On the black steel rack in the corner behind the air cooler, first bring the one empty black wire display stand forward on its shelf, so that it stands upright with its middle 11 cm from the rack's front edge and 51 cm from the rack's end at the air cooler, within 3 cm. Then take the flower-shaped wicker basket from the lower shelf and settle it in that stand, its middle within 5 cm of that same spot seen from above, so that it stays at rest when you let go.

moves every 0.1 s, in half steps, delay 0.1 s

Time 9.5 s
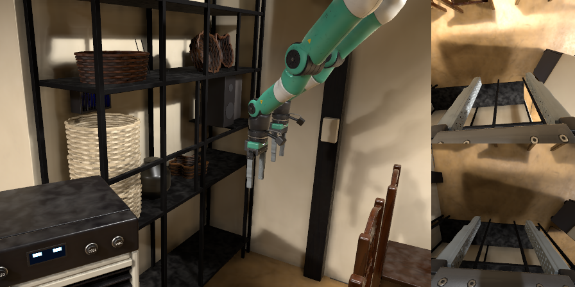C517 R568622610500600500449500414080e600518581 L538622542500600500449500414080e561518505

hold
B502499498
B506498492
B512496483
B518493475
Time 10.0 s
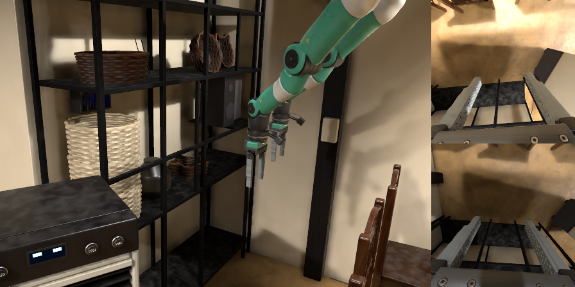C517 R569622613500600500447500415080e601518583 L537622546500600500447500415080e559518508

B524490467
B529488459
B534486452
B539484445
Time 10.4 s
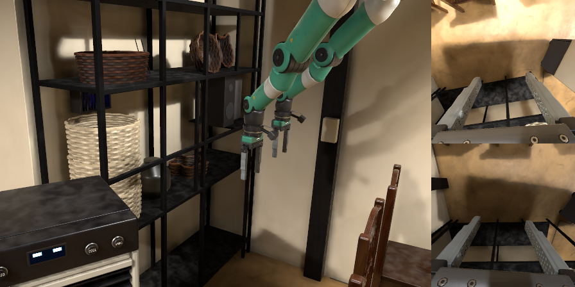C517 R574622628500600500437500422080e603518595 L535622565500600500437500422080e552518526

B543482439
B547481434
B550479429
B553477425
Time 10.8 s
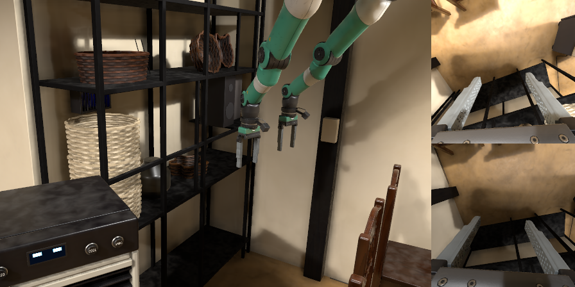C517 R587622651500600500423500436080e608518613 L536622597500600500423500436080e545518555

B544472422
B529463419
B521456417
B524454417
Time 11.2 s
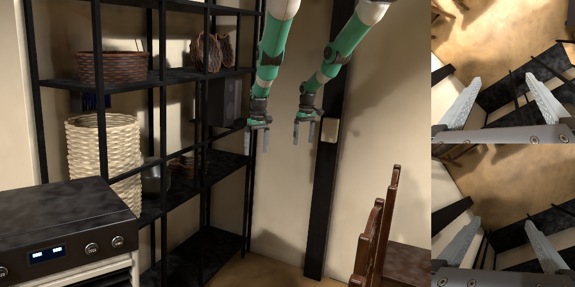C517 R618622670500600500410500457080e629518629 L556623630500600500410500457080e554518587

B529455418
B533456419
B536458420
B538461423
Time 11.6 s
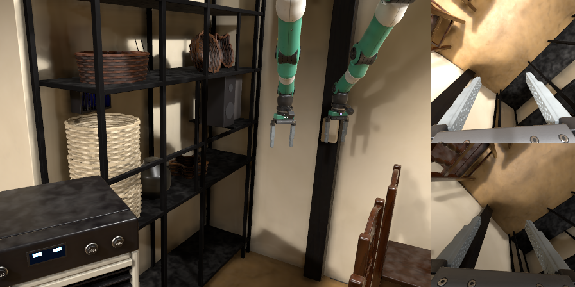C517 R657622682500600500402500480080e658518639 L587622659500600500402500480080e575518617

B539465426
B540468431
B539472436
B537476442
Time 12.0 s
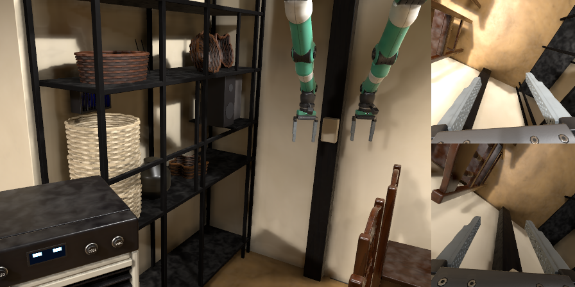C517 R690622689500600500400500501080e681518647 L616622681500600500400500501080e596518643

B534480448
B530484455
B526488462
B521491470
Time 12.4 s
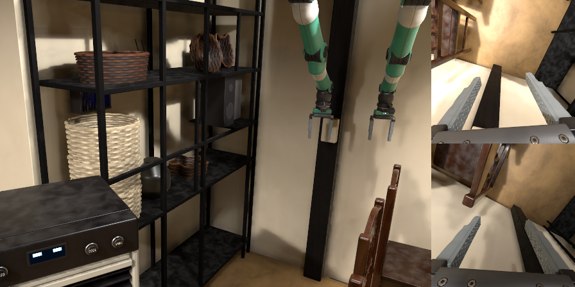C517 R710622692500600500401500515080e695518651 L636622694500600500401500515080e610518659

B516494478
B510496486
hold
hold
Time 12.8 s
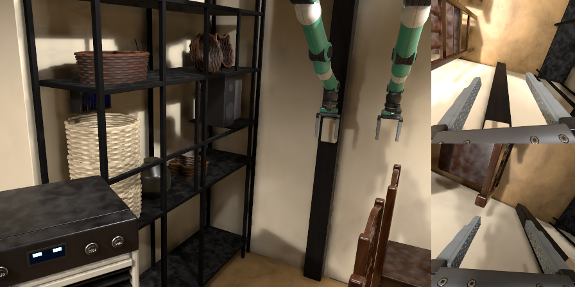C517 R716622693500600500402500520080e700518652 L643622698500600500402500520080e615518664

hold
hold
hold
Re505488512 L475512494499502504500
R497500501e507476523 L447526490498504508500
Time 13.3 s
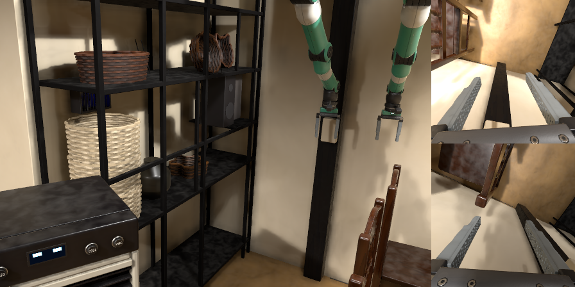C517 R716622692500600500402500519080e700518653 L642622698500600500402500520080e615518664

R495500503500498500500e507476523 L413542483498506512500e460532481
R492500504e502484515 L395552480502508513500e450540474
R491500503500496500500 L382558476505508516500
R489500503 L377558476510508516500
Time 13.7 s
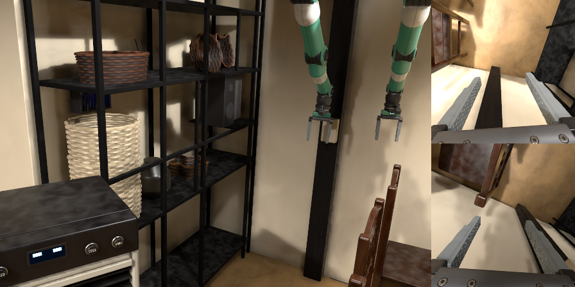C517 R715622693500600500402500519080e701515656 L626630695493600500403493524080e607524661

R486500504500496500500 L375550478514506517500
R484500505500496500500 L371540477516504515500
R483500507500494500500 L369518476522498515500
R483500507500494500500 L369496476526492517500
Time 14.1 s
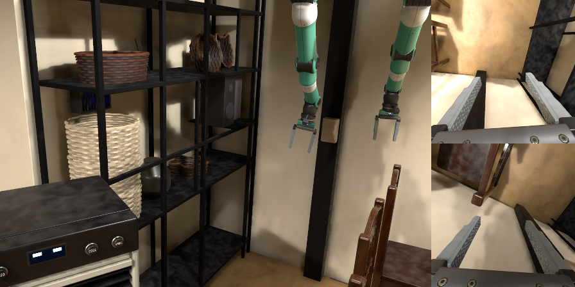C517 R713622694500600500401500516080e699514656 L604639691484598508405482526080e594533647

R480500504500494500500 L370472474529486515500
R479500506500494500500 L373452477531482514500
R479498508500492500500 L377438476534480513500
R477500507500492500500 L382428476536478513500
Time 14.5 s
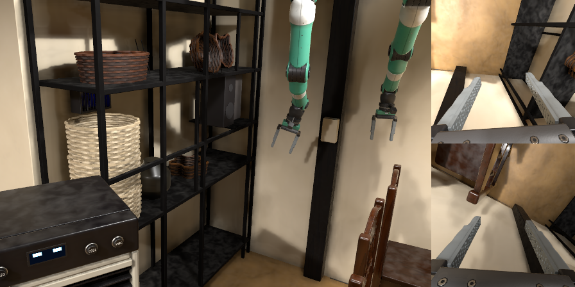C517 R709622695500600500401500512080e697514657 L580634686474594523405471514080e583538623

R476500509500492500500 L386420477536476513500
R475500507500492500500 L390414478536474511500
R475500507500492500500 L394408477534474511500
R473500506500492500500 L396404478534474511500
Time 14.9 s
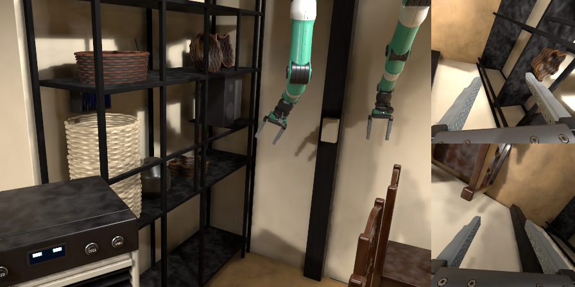C517 R705622696500600499400500507080e694515658 L560620682464585537407464493080e584535604

R473500506500492500500 L398400479534474511500
R473500506500492500500 L400398479537472509500
R475500507500492500500 L402396480537472509500
R475500505500492500500 L402394478534472511500
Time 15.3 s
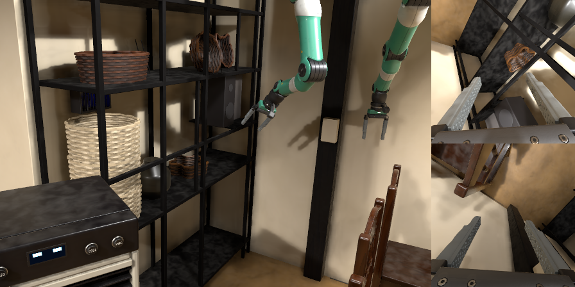C517 R700622697500600500400500502080e691515658 L543602678453575548412463470080e597531598

R475500505500492500500 L402390478534474513500
R475500505500492500500 L405390477534474513500
R475500505500492500500 L405390477534474513500
R476500503500492500500e489494507 L405390475534476513500
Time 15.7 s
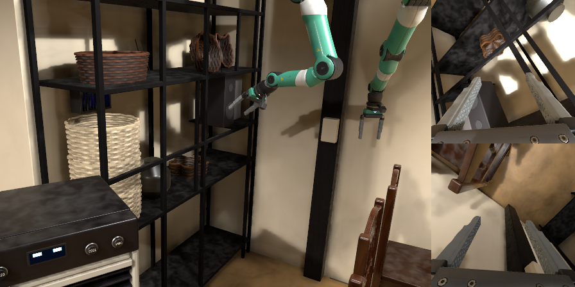C517 R695622698501600499400501497080e689515658 L526583674441561553420467449080e610530605

R479500502 L408390473534478513500
R478500504500494500500 L408390473534478511500
R480500502499494502500 L410392474534478511500
R481500500499494502500 L410390474534480511500
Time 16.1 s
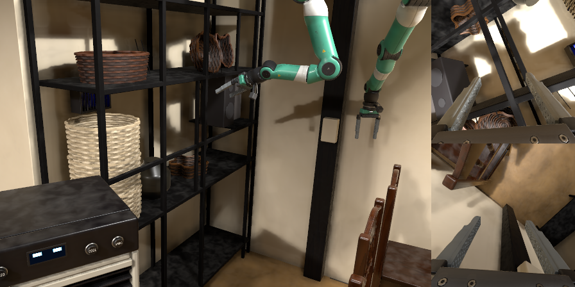C517 R691622699501600500400501493080e686515659 L509563669430545555431475432080e610533617

R485500502500496500500 L412392475534480513500
R487500502500496500500 L412392475536482513500
R489500501e494494506 L412392475536482513500
R490500499500496500500e496494507 L414394473534484513500
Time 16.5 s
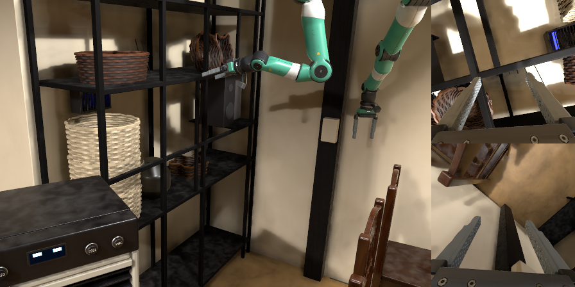C517 R689622699500600500401500490080e685515659 L493543664420527554441486420080e600536622

Re496496505 L426406477530486511500
R496500501 L441426482522490509500
L466456489515494505500
L485480495
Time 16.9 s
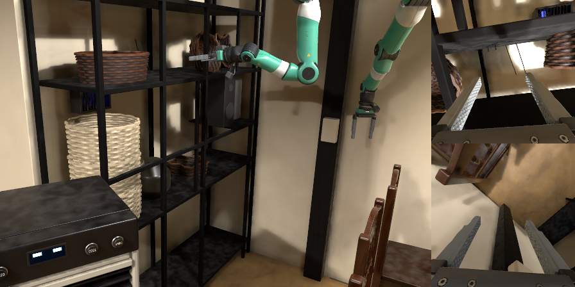C517 R687622699500600500401500488080e684515659 L480527660415513551448497415080e590537624

Re501496504
hold
hold
hold
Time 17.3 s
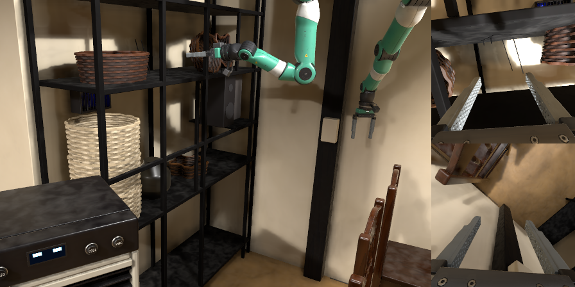C517 R687622699500600500401500488080e684514660 L479526660415512551449499414080e589538624

L477496507504500499500
L449492516509502499500
L413488525515504498500
L390484529520504498500
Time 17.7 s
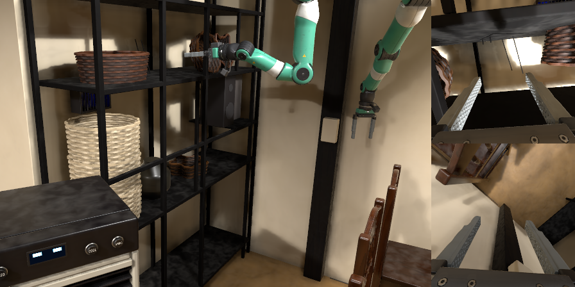C517 R687622699500600500401500488080e684514660 L473525662415510552448502415080e581538625

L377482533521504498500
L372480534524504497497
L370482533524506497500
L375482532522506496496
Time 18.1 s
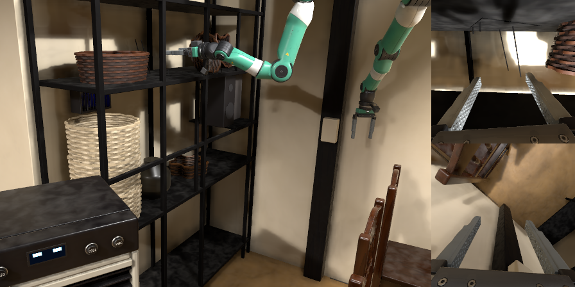C517 R687622699500600500401500488080e684514660 L451522668417504555446514417080e558534627

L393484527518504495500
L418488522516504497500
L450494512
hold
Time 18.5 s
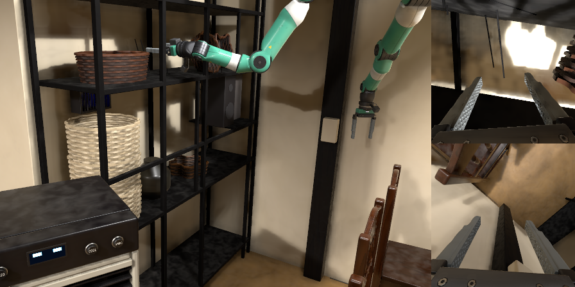C517 R687622699500600500401500488080e684514659 L433519673419498559443525422076e542526629

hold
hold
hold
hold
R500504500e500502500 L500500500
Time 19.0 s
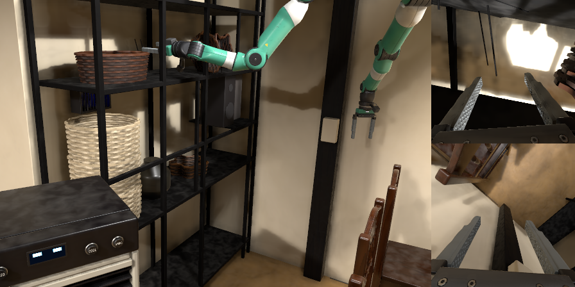C517 R687622699500600500401500488080e684514659 L431519673419498558443525422076e542526629

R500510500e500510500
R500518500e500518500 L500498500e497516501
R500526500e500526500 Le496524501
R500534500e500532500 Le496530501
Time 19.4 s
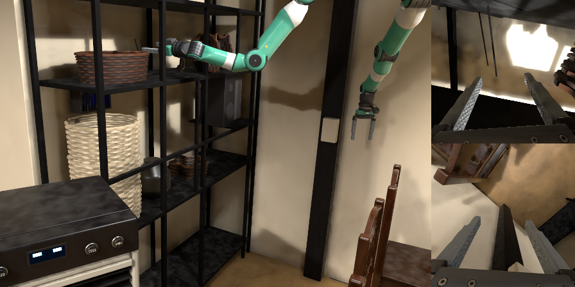C517 R687625699500600500401500488080e684517659 L431519673419498558443525422076e542528629

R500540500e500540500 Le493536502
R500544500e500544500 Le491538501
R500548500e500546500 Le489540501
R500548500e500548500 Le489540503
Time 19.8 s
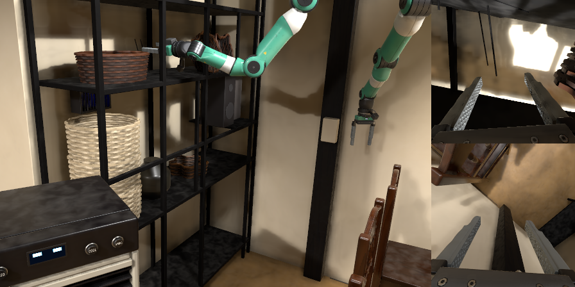C517 R687633699500600500401500488080e684525659 L431519673419499558443525422076e540535629

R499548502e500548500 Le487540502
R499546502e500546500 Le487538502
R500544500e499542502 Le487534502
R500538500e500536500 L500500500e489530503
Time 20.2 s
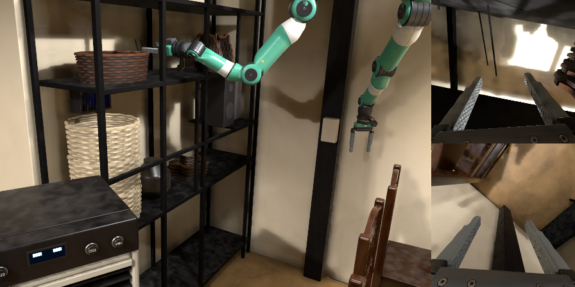C517 R687641699500600500401500488080e684534659 L431519673419498558443525422076e538542629

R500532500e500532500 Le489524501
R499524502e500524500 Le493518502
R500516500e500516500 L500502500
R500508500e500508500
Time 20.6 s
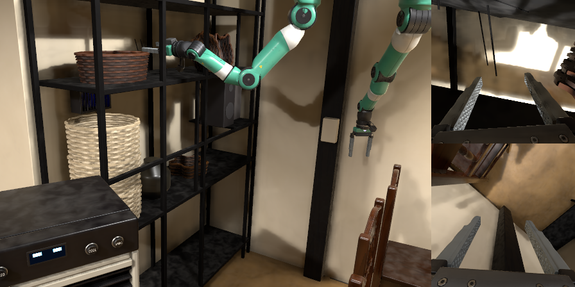C517 R687646699500600500401500488080e684538660 L431519673419498558443525422076e536546630

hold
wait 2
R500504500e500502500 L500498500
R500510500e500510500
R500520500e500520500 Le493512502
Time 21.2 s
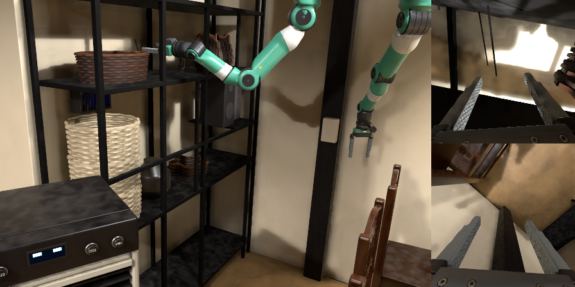C517 R687647699500600500401500488080e684539660 L431519673419498558443525422076e536546630

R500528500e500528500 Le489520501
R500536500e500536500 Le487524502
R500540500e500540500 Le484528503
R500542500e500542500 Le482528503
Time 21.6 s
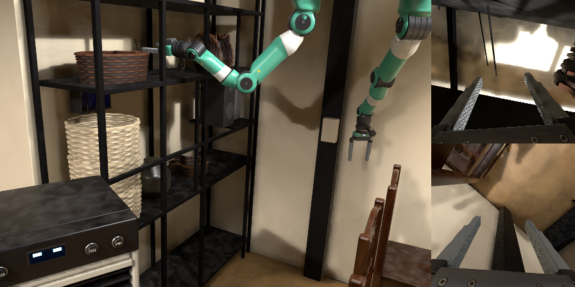C517 R687653699500600500401500488080e684545659 L431519673419498558443525422076e534551630

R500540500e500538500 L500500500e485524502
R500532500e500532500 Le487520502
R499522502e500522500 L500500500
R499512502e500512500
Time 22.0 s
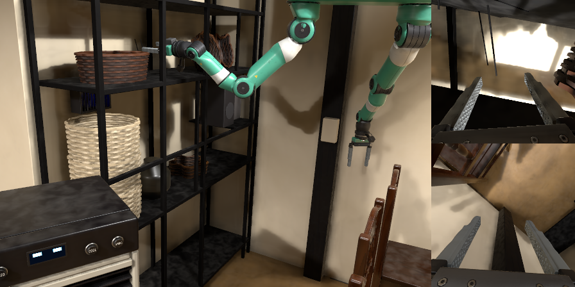C517 R687659699500600500401500488080e684551660 L431519673419498558443525422076e531554630

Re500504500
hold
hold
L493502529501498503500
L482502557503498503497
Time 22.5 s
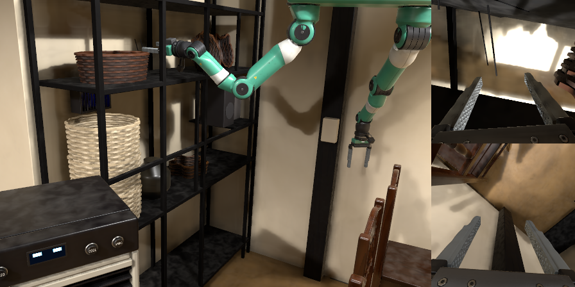C517 R687660699500600500401500488080e684552660 L431519673419498558443525422076e531555631

L466500588505496506500
L450498600505496506500
L430496596503498505497
L418494583501498503492
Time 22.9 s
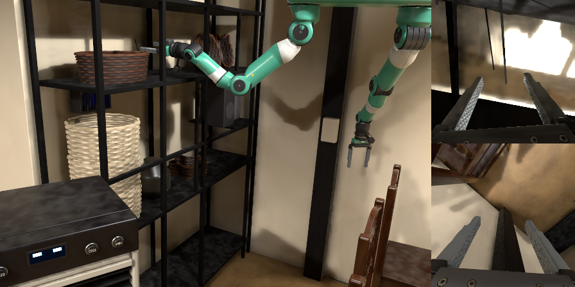C517 R687660699500600500401500488080e684552659 L424519688418494557444526421070e527548640

L418494562
L430494549500500500497
L442496538
L453498529
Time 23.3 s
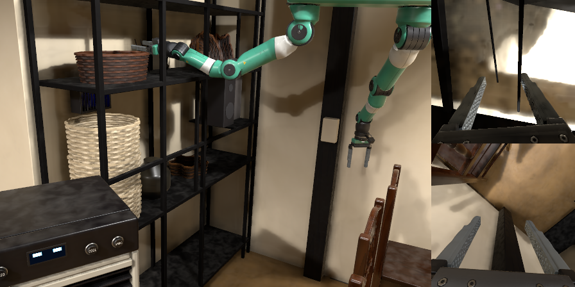C517 R687660699500600500401500488080e684552659 L411518700418493557443525422062e517532646

L470500516
hold
hold
L498500499500498500460
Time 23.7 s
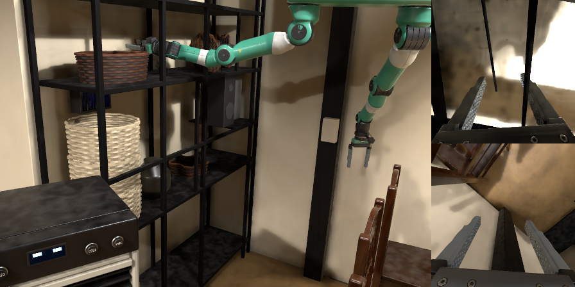C517 R687660699500600500401500488080e684552659 L406517703418493557444525421062e514523648

L500500500500498500460
L500500500500500500460
L500500500500500500460
L498500499500500500490
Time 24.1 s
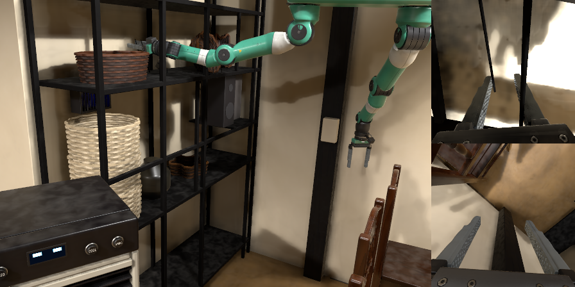C517 R687660699500600500401500488080e684552659 L406517703418493557444525421025e514523648

L498502499500500500482
hold
L500500500
hold
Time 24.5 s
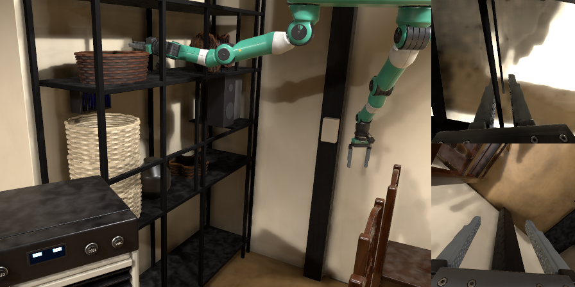C517 R687660699500600500401500488080e684552659 L406517703418493557444525421005e514523648

hold
L500498500
L500490500
L500480500
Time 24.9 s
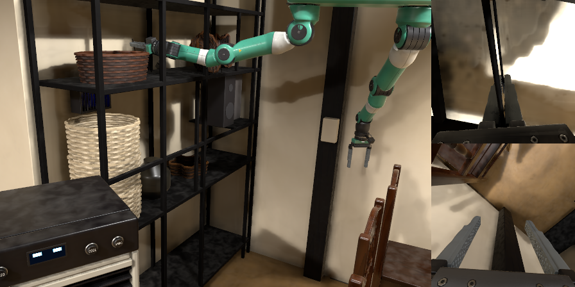C517 R687660699500600500401500488080e684552659 L406517703418493557444525421004e514523648

R500500500 L500480500
L497486501501500498500
L499494502
hold
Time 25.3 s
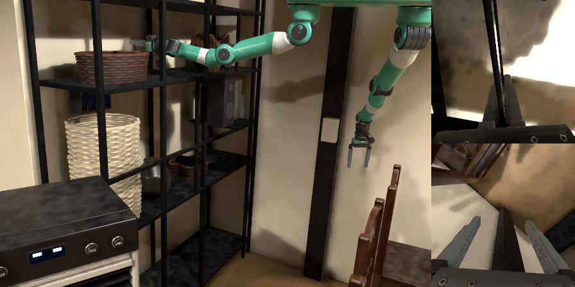C517 R687660699500600500401500488080e684552659 L406515703418493557444525421004e514523648

hold
L498498499
hold
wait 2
L496498499
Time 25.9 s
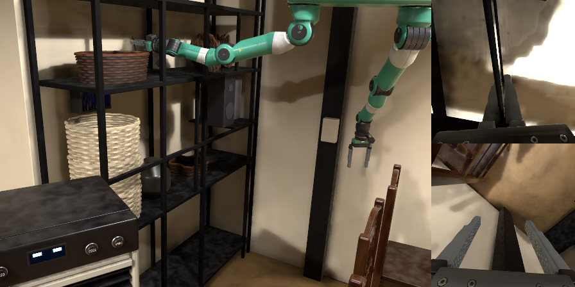C517 R687660699500600500401500488080e684552659 L406515703418493557444525421004e514523648

hold
hold
hold
hold
L511498493501502498500
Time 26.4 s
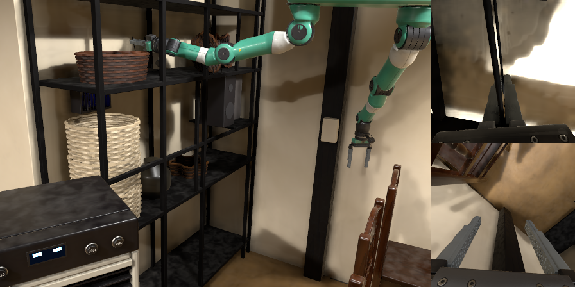C517 R687660699500600500401500488080e684552659 L406515702418493557444525421004e514522648

L525498481501504498500
L544498461501506498500
L560498448502508501500
L572498438502510501500
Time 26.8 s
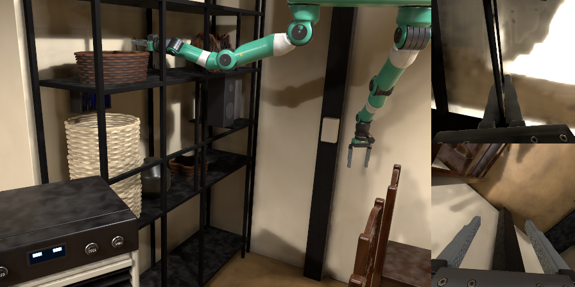C517 R687660699501600500401500488080e684552660 L411515698419495559442526423004e518535643

L578498438501512503500
L576498438501512503500
L575498440501512503500
L573500441502512501500
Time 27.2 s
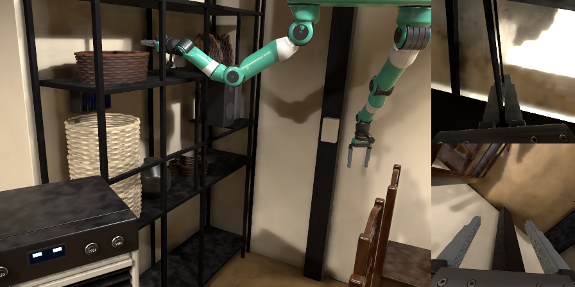C517 R687660699501600499401500488080e684552660 L424515687423495564437526427004e525548635

L569502446502512501500
L547508464501510503500
L524514482501506503536
L506512495
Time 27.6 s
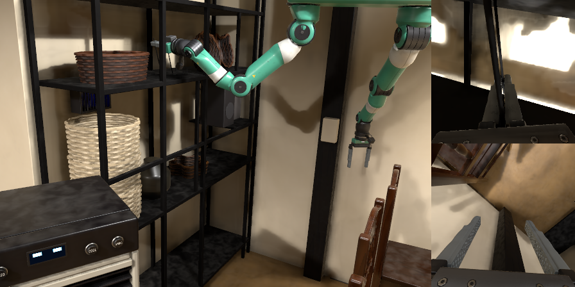C517 R687660699501600499401501488080e684552659 L435516678428494569432526431004e530554629

hold
hold
hold
hold
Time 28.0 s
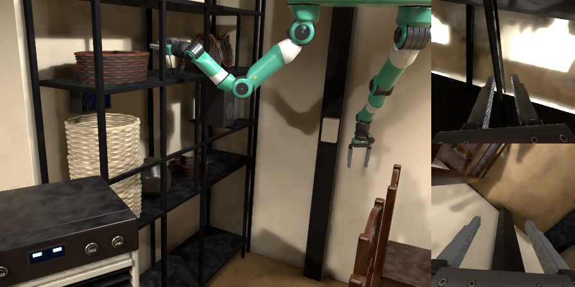C517 R687660699500600500401500488080e684552659 L435517678428493569432526431040e530554629

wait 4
L502502501
hold
hold
hold
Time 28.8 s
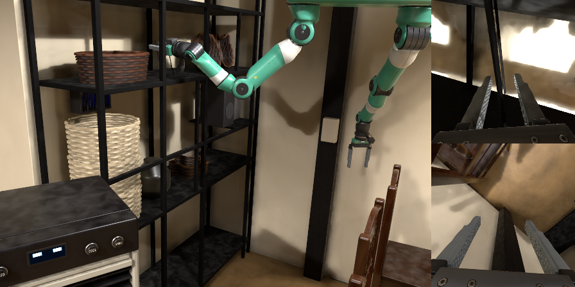C517 R687660699500600500401500488080e684552659 L436517678428493569432526432040e531555629

L512500487501494503503
L525500472505488504506
L548502448509480505500
L561500431512472508509
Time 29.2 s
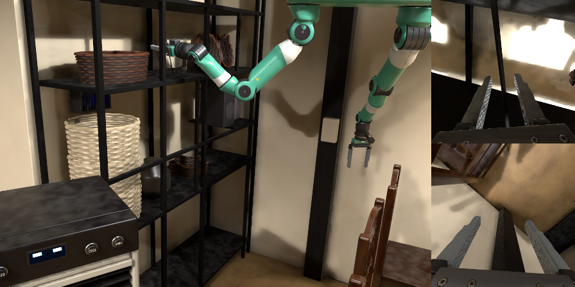C517 R687660699500600500401500488080e684552659 L440518673424491564436526428040e536559628

L575502421512468510500
L581506421509468511505
L588512425503470511500
L595518431496472511500
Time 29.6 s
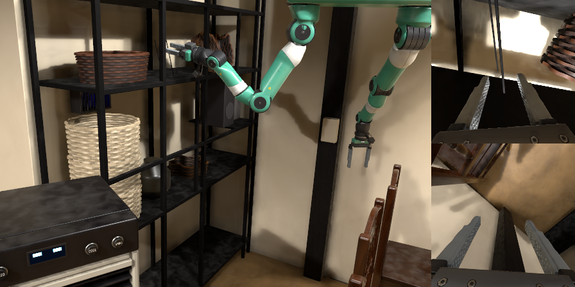C517 R687660699501600500401501488080e684552659 L454519659414483548449527418050e553570626

L601524439488474511500
L601528446482476509500
L585526457483480507500
L562520469487484507500
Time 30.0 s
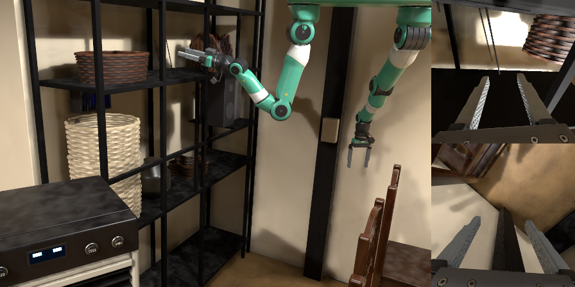C517 R687660699501600500401501488080e684552659 L472523649408481536461517409050e574575625

L534512484492490504500
hold
hold
hold
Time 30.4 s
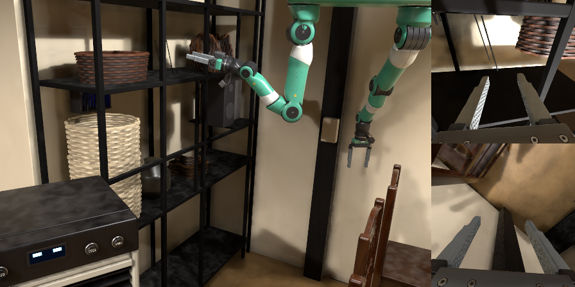C517 R687660699500600500401500488080e684552659 L476525647407481532465513407050e580576624

L500500500
R500504500e500502500 L500504500
R500510500e500510500 L500510500
R500520500e500518500 L500518500e500518500
R500528500e500528500 L500526500e500528500
R500536500e500536500 L500536500e500536500
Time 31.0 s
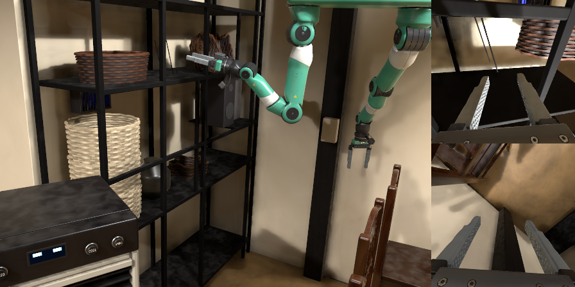C517 R687662699500600500401500488080e684555659 L476527647407481532465513407050e580579624

R500544500e501546498 L500544500e500544500
R500552500e499558489 L500552500e502548501
R500560500e498568485 L500558500e506552500
R499564502e500568485 L500562500e508552500
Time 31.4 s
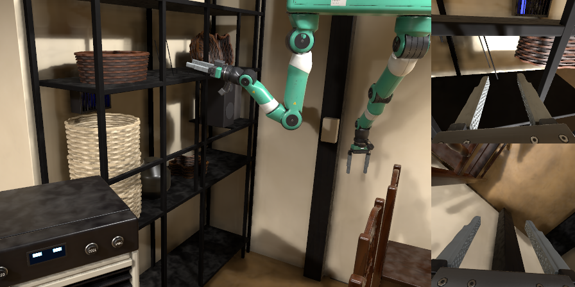C517 R687671699500600500401500488080e684565658 L476536647407481532465513407050e581587624

R499564502e500562492 L500564500e508554500
R499560502e501556496 L500558500e503552499
R501558504e501554498 L500556500e502552501
R501556504e500552500 L500552500e498552499
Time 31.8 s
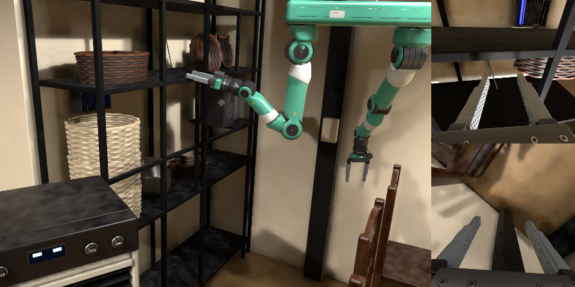C517 R687682698500600501401501488080e684576657 L476547647407481532465513407050e582597624

R501558504e501554498 L500556500e502552501
R501558503e501554498 L500556500e500552500
R499558502e501554498 L500556500e502552501
R499558502e501554498 L500554500e500552500
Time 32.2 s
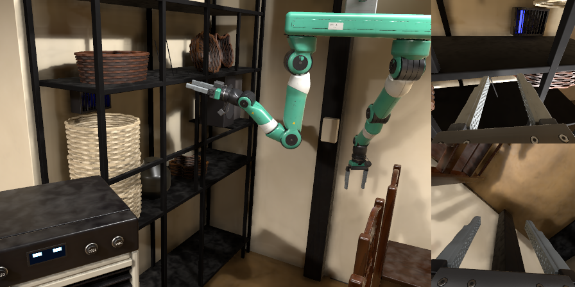C517 R687692699501600501401501488080e684586657 L476557647407481532465513407050e582607624

R499554504e500552500 L500550500e498552499
R501554504e500552500 L500552500e498552499
R501556504e500552500 L500554500e500552500
R501558503e501554498 L500556500e502552501
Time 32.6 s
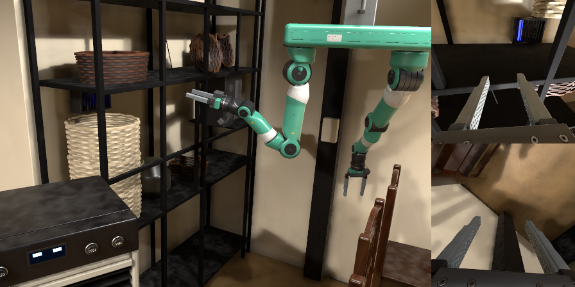C517 R687701699500600501401501488080e684596657 L476567647407481532465513407050e582617624

R499558502e501554498 L500556500e502552501
R499558502e501554498 L500556500e500552500
R499558502e501554498 L500554500e500552500
R501558503e501554498 L500554500e500552500
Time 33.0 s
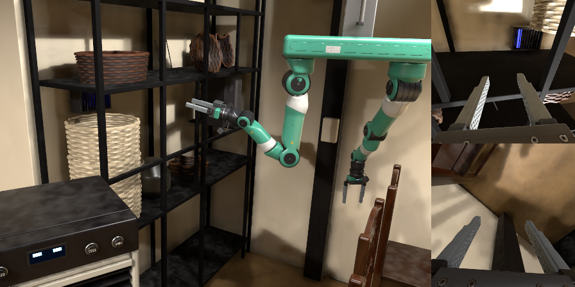C517 R687711699500600501401501488080e684606657 L476577647407481532465513407050e582627624

R501556503e500554500 L500552500e500552500
R501558503e501554498 L500556500e500552500
R499556504e500552500 L500554500e500552500
R499558502e500554500 L500556500e500552500
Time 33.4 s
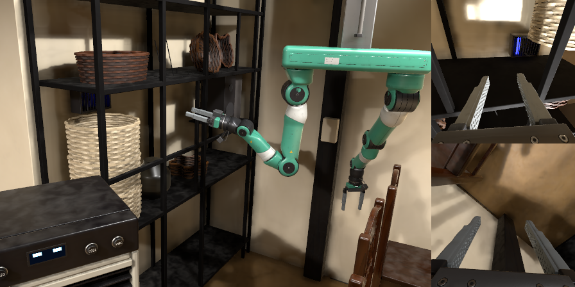C517 R687721699501600501401501488080e684616657 L476587647407481532465513407050e582637624

R499556504e500552500 L500554500e500552500
R501558503e501554498 L500554500e500552500
R501558503e501554498 L500554500e500552500
R501556503e500554500 L500552500e498552499
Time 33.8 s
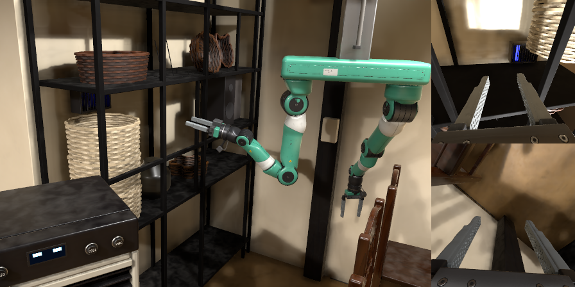C517 R687731699500600501401501488080e684626657 L476597647407481532465513407050e582647624

R499556502e500554500 L500554500e500552500
R499554504e499552502 L500552500e498552499
R499550502e500546506 L500548500e494552500
R501542503e502530520 L500540500e489548501
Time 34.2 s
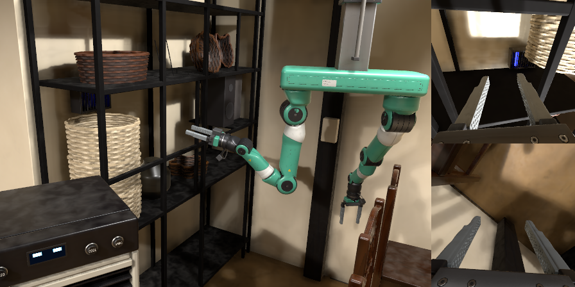C517 R687741699500600501401501488080e684636657 L476606647407481532465513407050e581657624

R499532502e502522515 L500530500e494538500
R499520502e501514509 L500520500e498524499
R501512498e500510500 L500512500e500512500
R501506498e501506498
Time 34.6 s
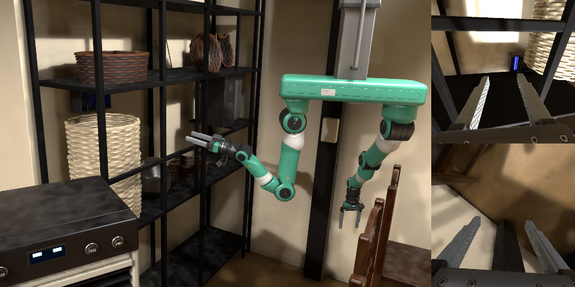C517 R687747699500600500401500488080e684639660 L476611647407481532465513407050e580663625

Re501502498
L500502500
hold
hold
L514516523505508497500
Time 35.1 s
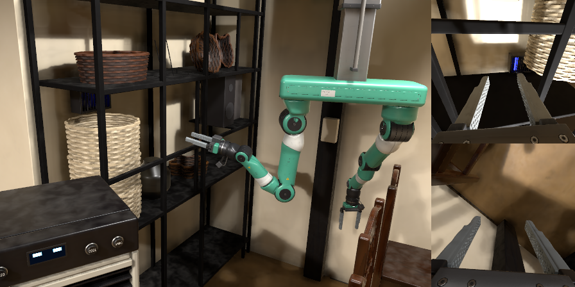C517 R687747699500600500401500488080e684639660 L476612647407481532465513407050e580663625

L530532551510518495503
L546550579513526492500
L558560596516532490505
L564566604512532487500
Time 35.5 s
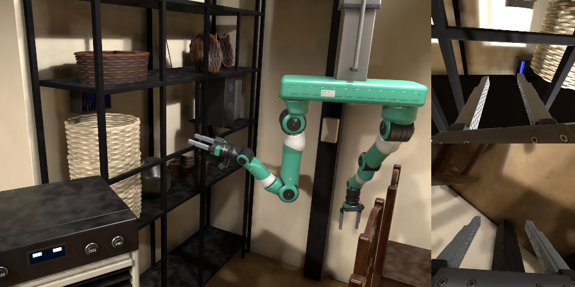C517 R687747699501600500401500488080e684639659 L482618657411482541456520413055e589663623

L565570606507532485500
L565570608498530485500
L564570610490528484500
L564570610484526485500
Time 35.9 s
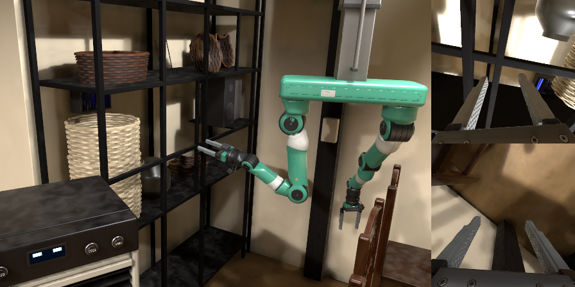C517 R687747699501600500401500488080e684639659 L493630676419488557442527423055e596661618

L565572608478524483504
L562574609476522484500
L556574610471520485506
L536576612471514485500
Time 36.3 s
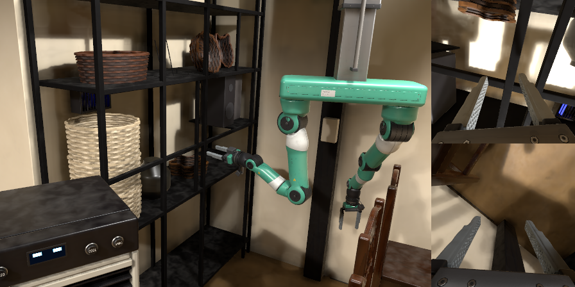C517 R687747699500600500401500488080e684640659 L505644695427504568434524428061e592662616

L512578609469508484500
L472572598474496483500
L436564585478486485504
L404554566481476486500
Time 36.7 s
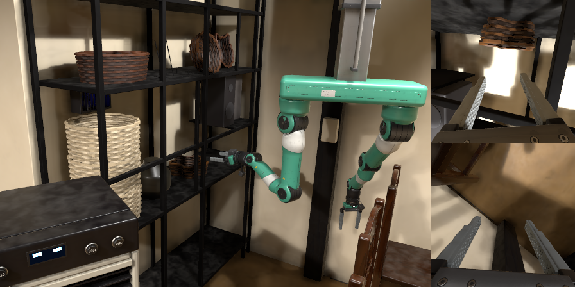C517 R687747699500600500401500488080e684640659 L505657714430522568435518426065e580663628

L390544552485470487500
L392534538489470488500
L410526526492474491500
L443516514495484494500
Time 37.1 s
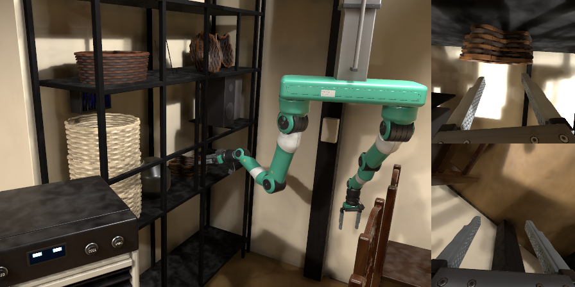C517 R687747699500600500401500488080e684640659 L486665724422533553449516415065e568659645

L474508504
hold
hold
hold
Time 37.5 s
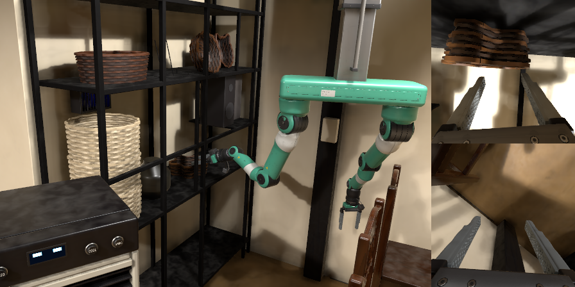C517 R687747699500600500401500488080e684640659 L481666725420535548454515413065e566657647

L481504500499494497500
L458512501497490497500
L427522505494484494500
L410528506492482491497
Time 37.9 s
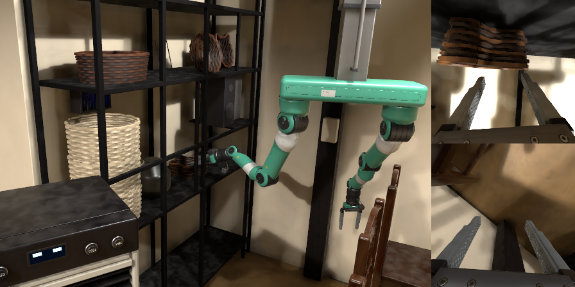C517 R687747699500600500401500488080e684640659 L477668725419537545458515411065e562655651

L409536509493486489500
L421546511492492487495
L437548514493498487500
L450548514495502490500
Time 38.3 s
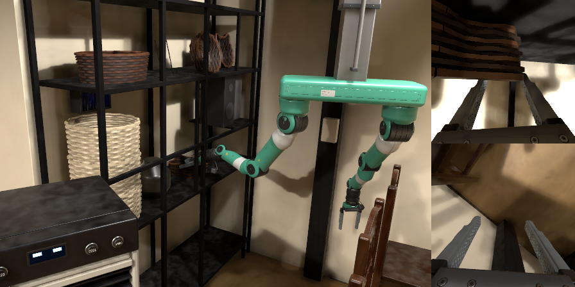C517 R687747699500600500401500488080e684640659 L462674727418543537465513407060e554648658

L464542514497504491500
L474534511498504493500
L486520506
L493510502
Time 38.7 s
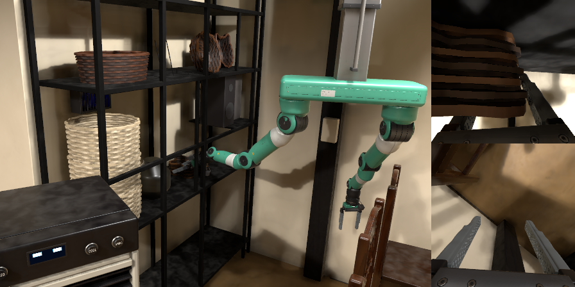C517 R687747699500600500401500488080e684640659 L454681730421549537465513407060e545639664

hold
L503508497500500500460
L503506497499500502460
L501506496499500502460
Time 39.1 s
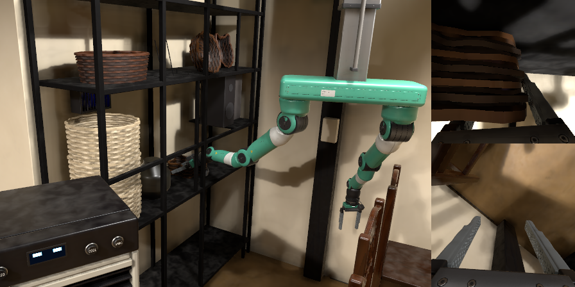C517 R687747699500600500401500488080e684640659 L454682730422550537464513407049e544639664

L501504496499500502460
L501502498499500502490
L501504496499498502490
L504504495499498502490
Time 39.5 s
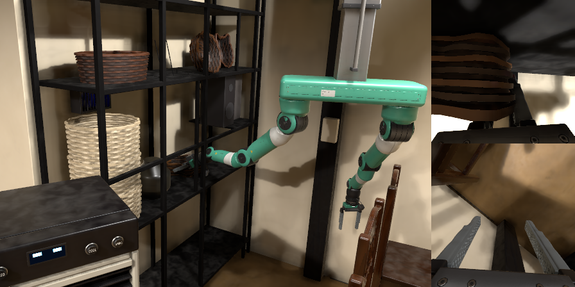C517 R687747699500600500401500488080e684640659 L453682730422550537464513408021e544639664

L508498494499498502479
L514490494
L528482492501500504500
L541476490504500508500
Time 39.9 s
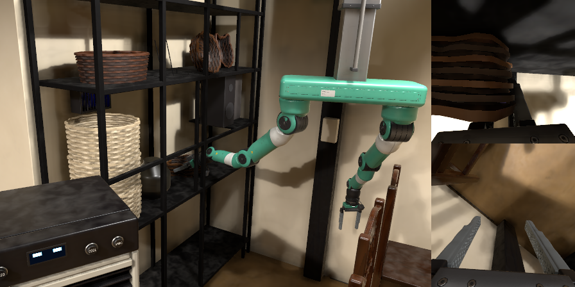C517 R687747699500600500401500488080e684640659 L455681729421550536465512407019e547641663

L554474488506500508500
L559476487506500508500
L543484490
hold
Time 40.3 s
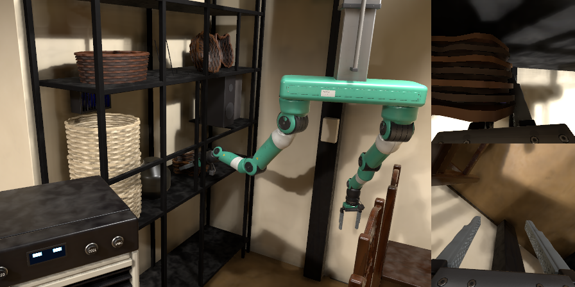C517 R687747699501600499401500488080e684640659 L465677727419545538464513408019e555650657

hold
hold
hold
L526490512501506504500
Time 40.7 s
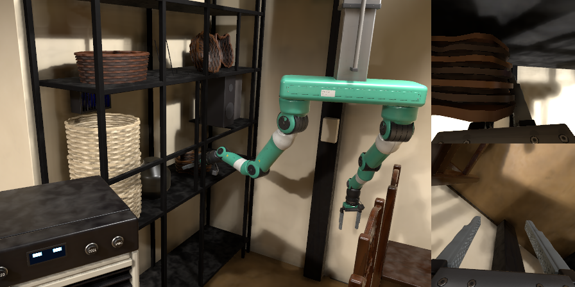C517 R687747699500600500401500488080e684640659 L466676727419544538464513408019e556650657

L550478526500514508500
L583466543498522512500
L602458551499526516500
L615452555500530519500
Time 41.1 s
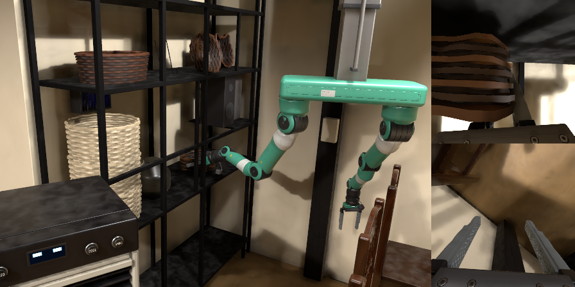C517 R687747699500600500401500488080e684640659 L476672732420540545455510411019e562653655

L621452550500530521500
L624452539501530523500
L628452527504530526500
L630452513505528531500
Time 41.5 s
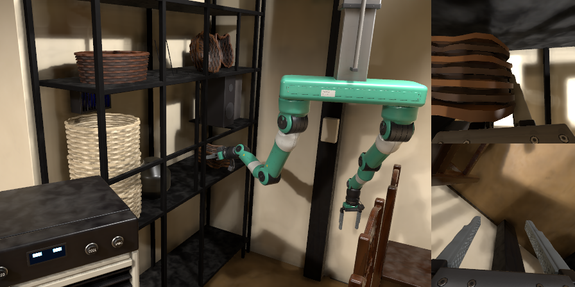C517 R687747699501600499401500488080e684640659 L498663740425530559438502421019e572658649

L631452503507526531500
L630452492510524535500
L629450484512524535500
L622440477514524536500
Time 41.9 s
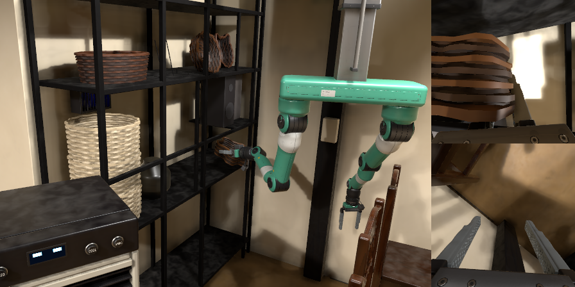C517 R687747699501600499401500488080e684640659 L522655740431513572427492432019e580662637

L615426475518522537500
L604408476522520536500
L593394477524520537500
L579380476525518535500
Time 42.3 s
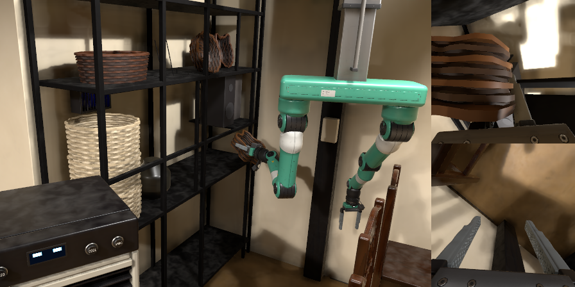C517 R687747699501600499401500488080e684640659 L542641736441490580422481440019e583663627

L566372477525516533500
L553366479528516530500
L544362480529514528500
L536360480530514526500
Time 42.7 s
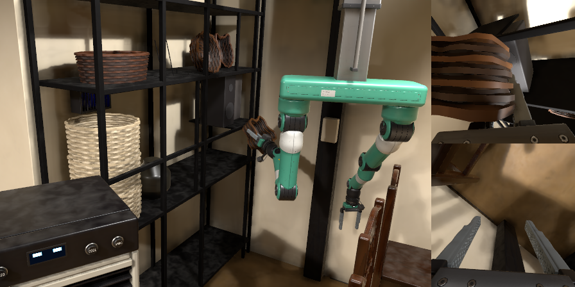C517 R687747699500600499401500488080e684640659 L554618732454467582420475445019e583663625

L534358479528512523500
L532358477529512522500
L532358477531510522500
L531360476531510520500
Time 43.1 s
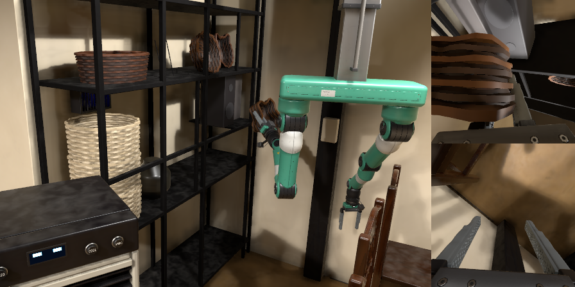C517 R687747699500600500401500488080e684640659 L560593728466447578420472447019e583662632

L531360476531510520500
L531360474532510518500
L531362474533510516500
L533364475533508516500
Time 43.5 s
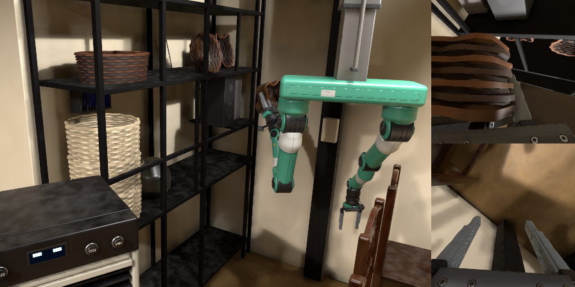C517 R687747699500600500401500488080e684640659 L566568723479430568420473447019e582659647

L531368474533508515500
L528384477529508513500
L521408481522506509500
L512444489513504506500
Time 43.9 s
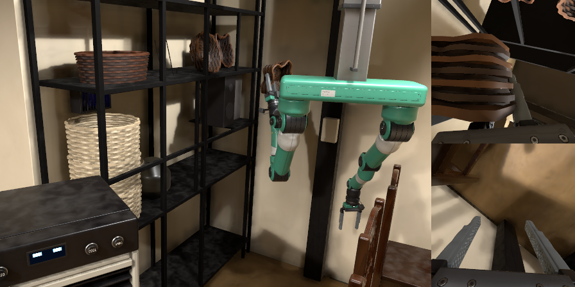C517 R687747699500600500401500488080e684640659 L571545719488416554419476446019e580652663

L506476495
hold
hold
hold
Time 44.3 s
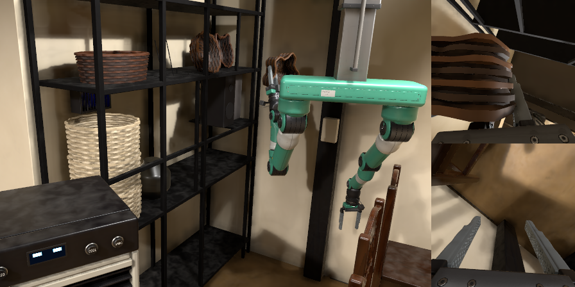C517 R687747699500600500401500488080e684640659 L573540718491414551419476446019e580650666

hold
B500500505
B500500514
B500500525
B500500535
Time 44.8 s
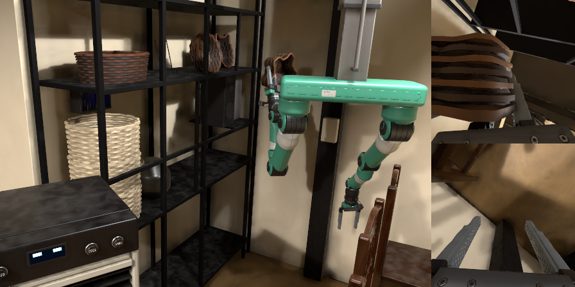C517 R684747701500600500401500484080e683640661 L569540716489414551421476443019e578651664

L498498499503500499500 B500500544
B500500552
B500500560
L500500500 B501500566
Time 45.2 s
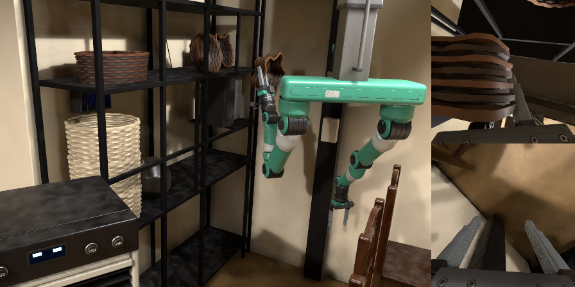C517 R670747708501600500405500469080e675640669 L554540705481414548431477431019e571651655

B501500572
B500500576
B500500579
B500500580
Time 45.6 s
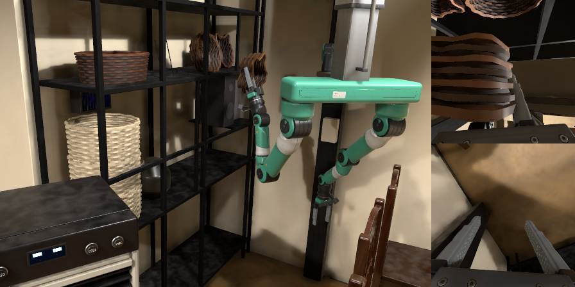C517 R651747714501600500413500451080e665640675 L538540688472414543446477419019e565651644

B500499580
B500499579
B501500577
B501500573
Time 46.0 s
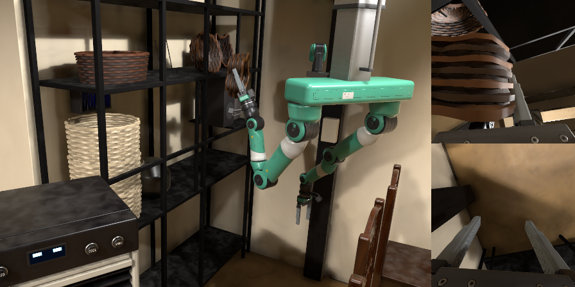C517 R624747715501600500429501430080e646640682 L522540660462414534469477408019e560651624

B500500568
B500500561
B500500554
B500500546
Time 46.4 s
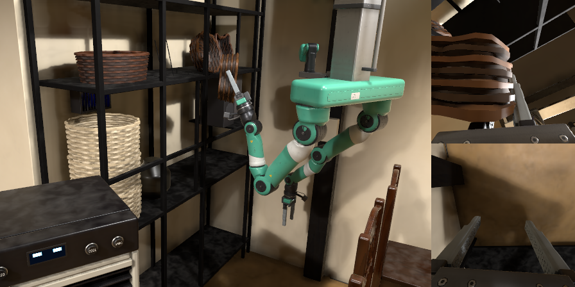C517 R605747712501600500443500418080e633640684 L515540639456414526487477404019e559651610

B500500538
B500500528
B500500518
hold
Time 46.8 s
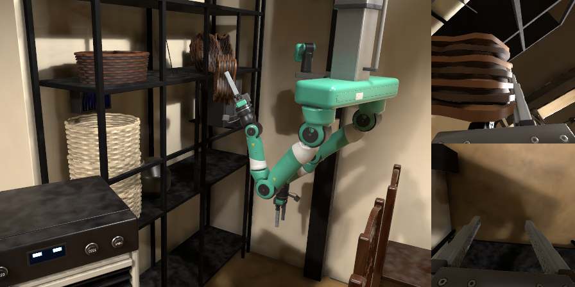C517 R596747709501600500451500413080e627640684 L513540628454414522496477403019e560651603

hold
hold
hold
hold
L484480510497492497500
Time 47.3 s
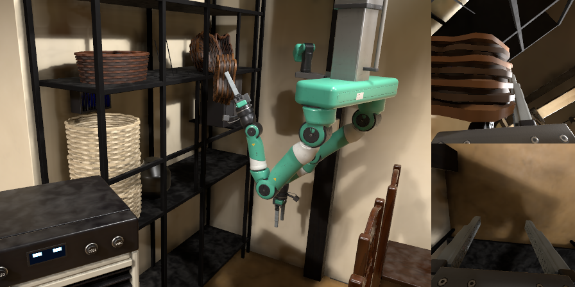C517 R596747709501600500451500413080e627640684 L513540628454414522496477403019e560651603

L469456520494484494500
L450428533490474491500
L437412541487468490500
L431402548483462486500
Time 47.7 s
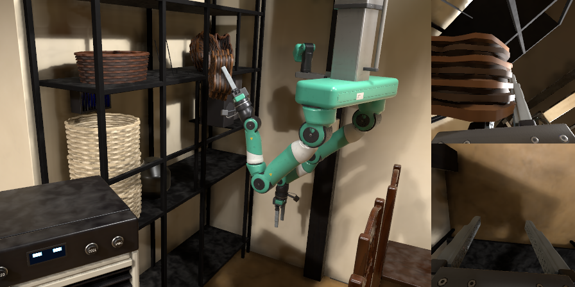C517 R596747709501600500451500413080e627640684 L507532632448417520506473404019e550640613

L428398549482462484500
L426402550483462482500
L424408550481464479500
L423420553482468478500
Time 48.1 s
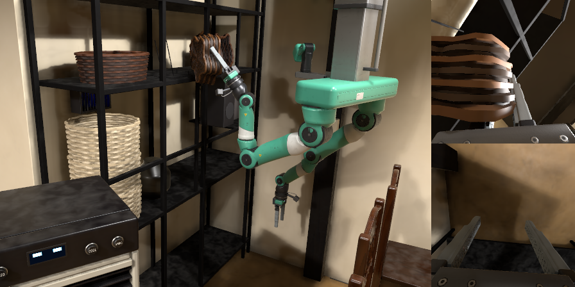C517 R596747710501600500451500413080e627640684 L494514641436425515525461411019e542617626

L423430558481472475500
L423446560481476473500
L422460562480480469500
L424478562481484467500
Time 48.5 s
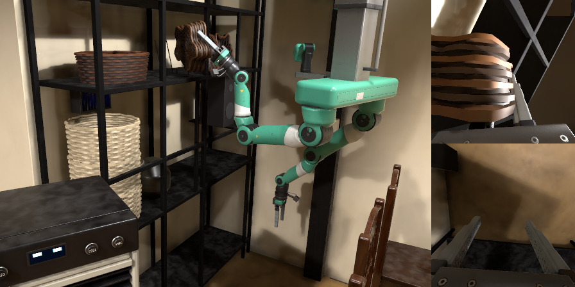C517 R596747710501600500451500413080e627640684 L479502651423437510533447422019e541596634

L428490563482488465500
L430502562482492465500
L430508562482494465500
L432514558481496467500
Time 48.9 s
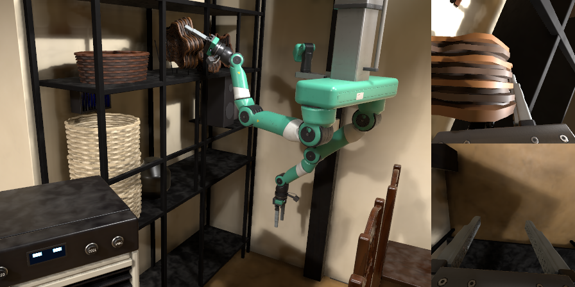C517 R596747709501600500451500413080e627640684 L466500662410457510525432431019e543577636

L438520552482498469500
L452530533488500477500
L469538513
L482538498497500495500
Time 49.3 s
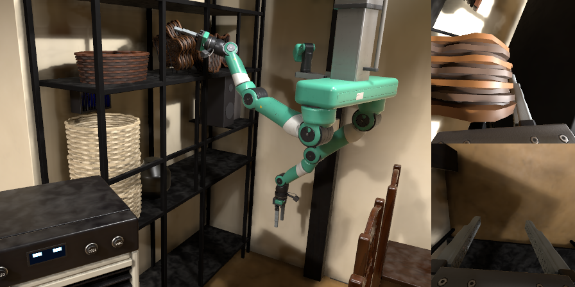C517 R596747709501600500451500413080e627640684 L456504670404474511514422438019e544565634

L489530495
L494518494
L497508497500500500532
hold
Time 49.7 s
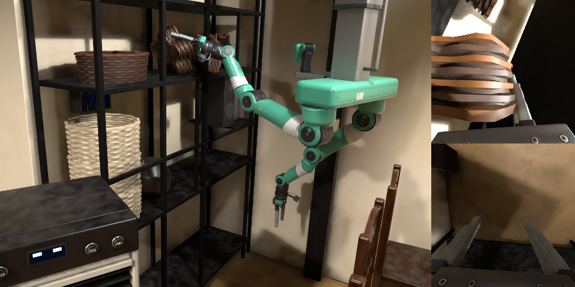C517 R596747709501600500451500413080e627640684 L454508669404475512513422439019e543569634

hold
hold
hold
hold
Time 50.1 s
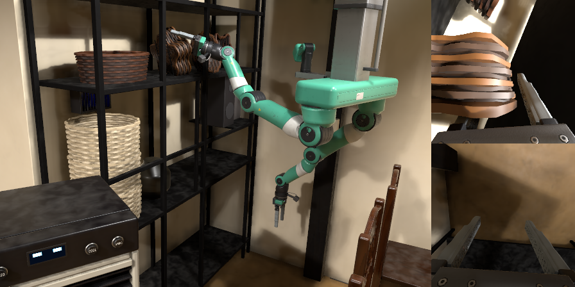C517 R596747709501600500451500413080e627640684 L454509669404475512513422439051e543569634

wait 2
L515498505501500504500
L532496512501500511500
L558494522503500518500
L578494526503502524500
L596490528504508526500
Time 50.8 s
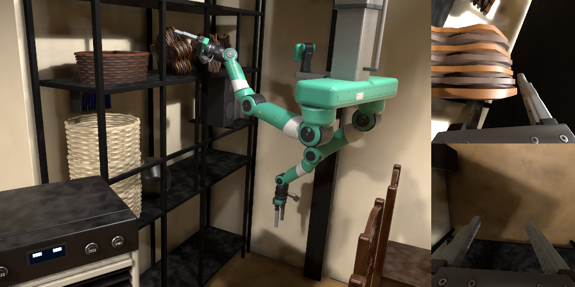C517 R596747709501600500451500413080e627640684 L461508672406468512519423438051e546577638

L607486525504514528500
L618478518504522526500
L622476513503528524500
L605478507503528518500
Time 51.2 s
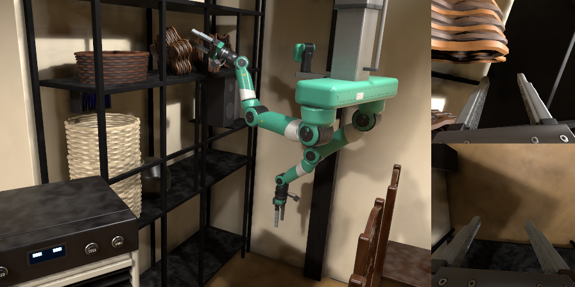C517 R596747709501600500451500413080e627640684 L481505676414453520524429434051e551590643

L578484505502522513500
L545488504501512509500
hold
hold
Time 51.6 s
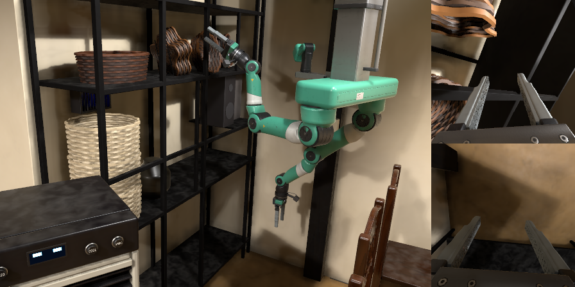C517 R596747709501600500451500413080e627640684 L494502677421446529521431431051e553594644

hold
hold
hold
hold
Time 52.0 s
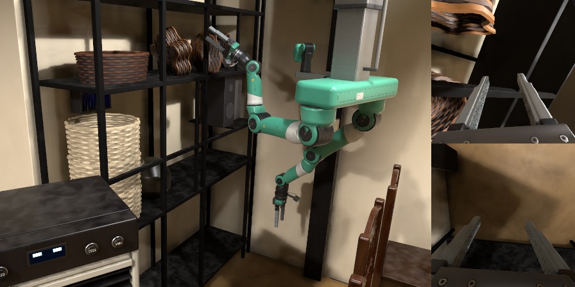C517 R596747709501600500451500413080e627640684 L494502677421446529522431431051e553594644

hold
hold
hold
hold
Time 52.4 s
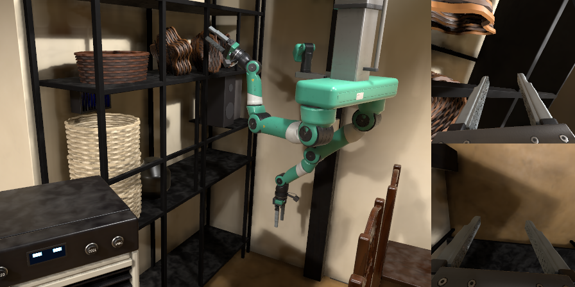C517 R596747709501600500451500413080e627640684 L494502677421446529522431431051e553594644

done
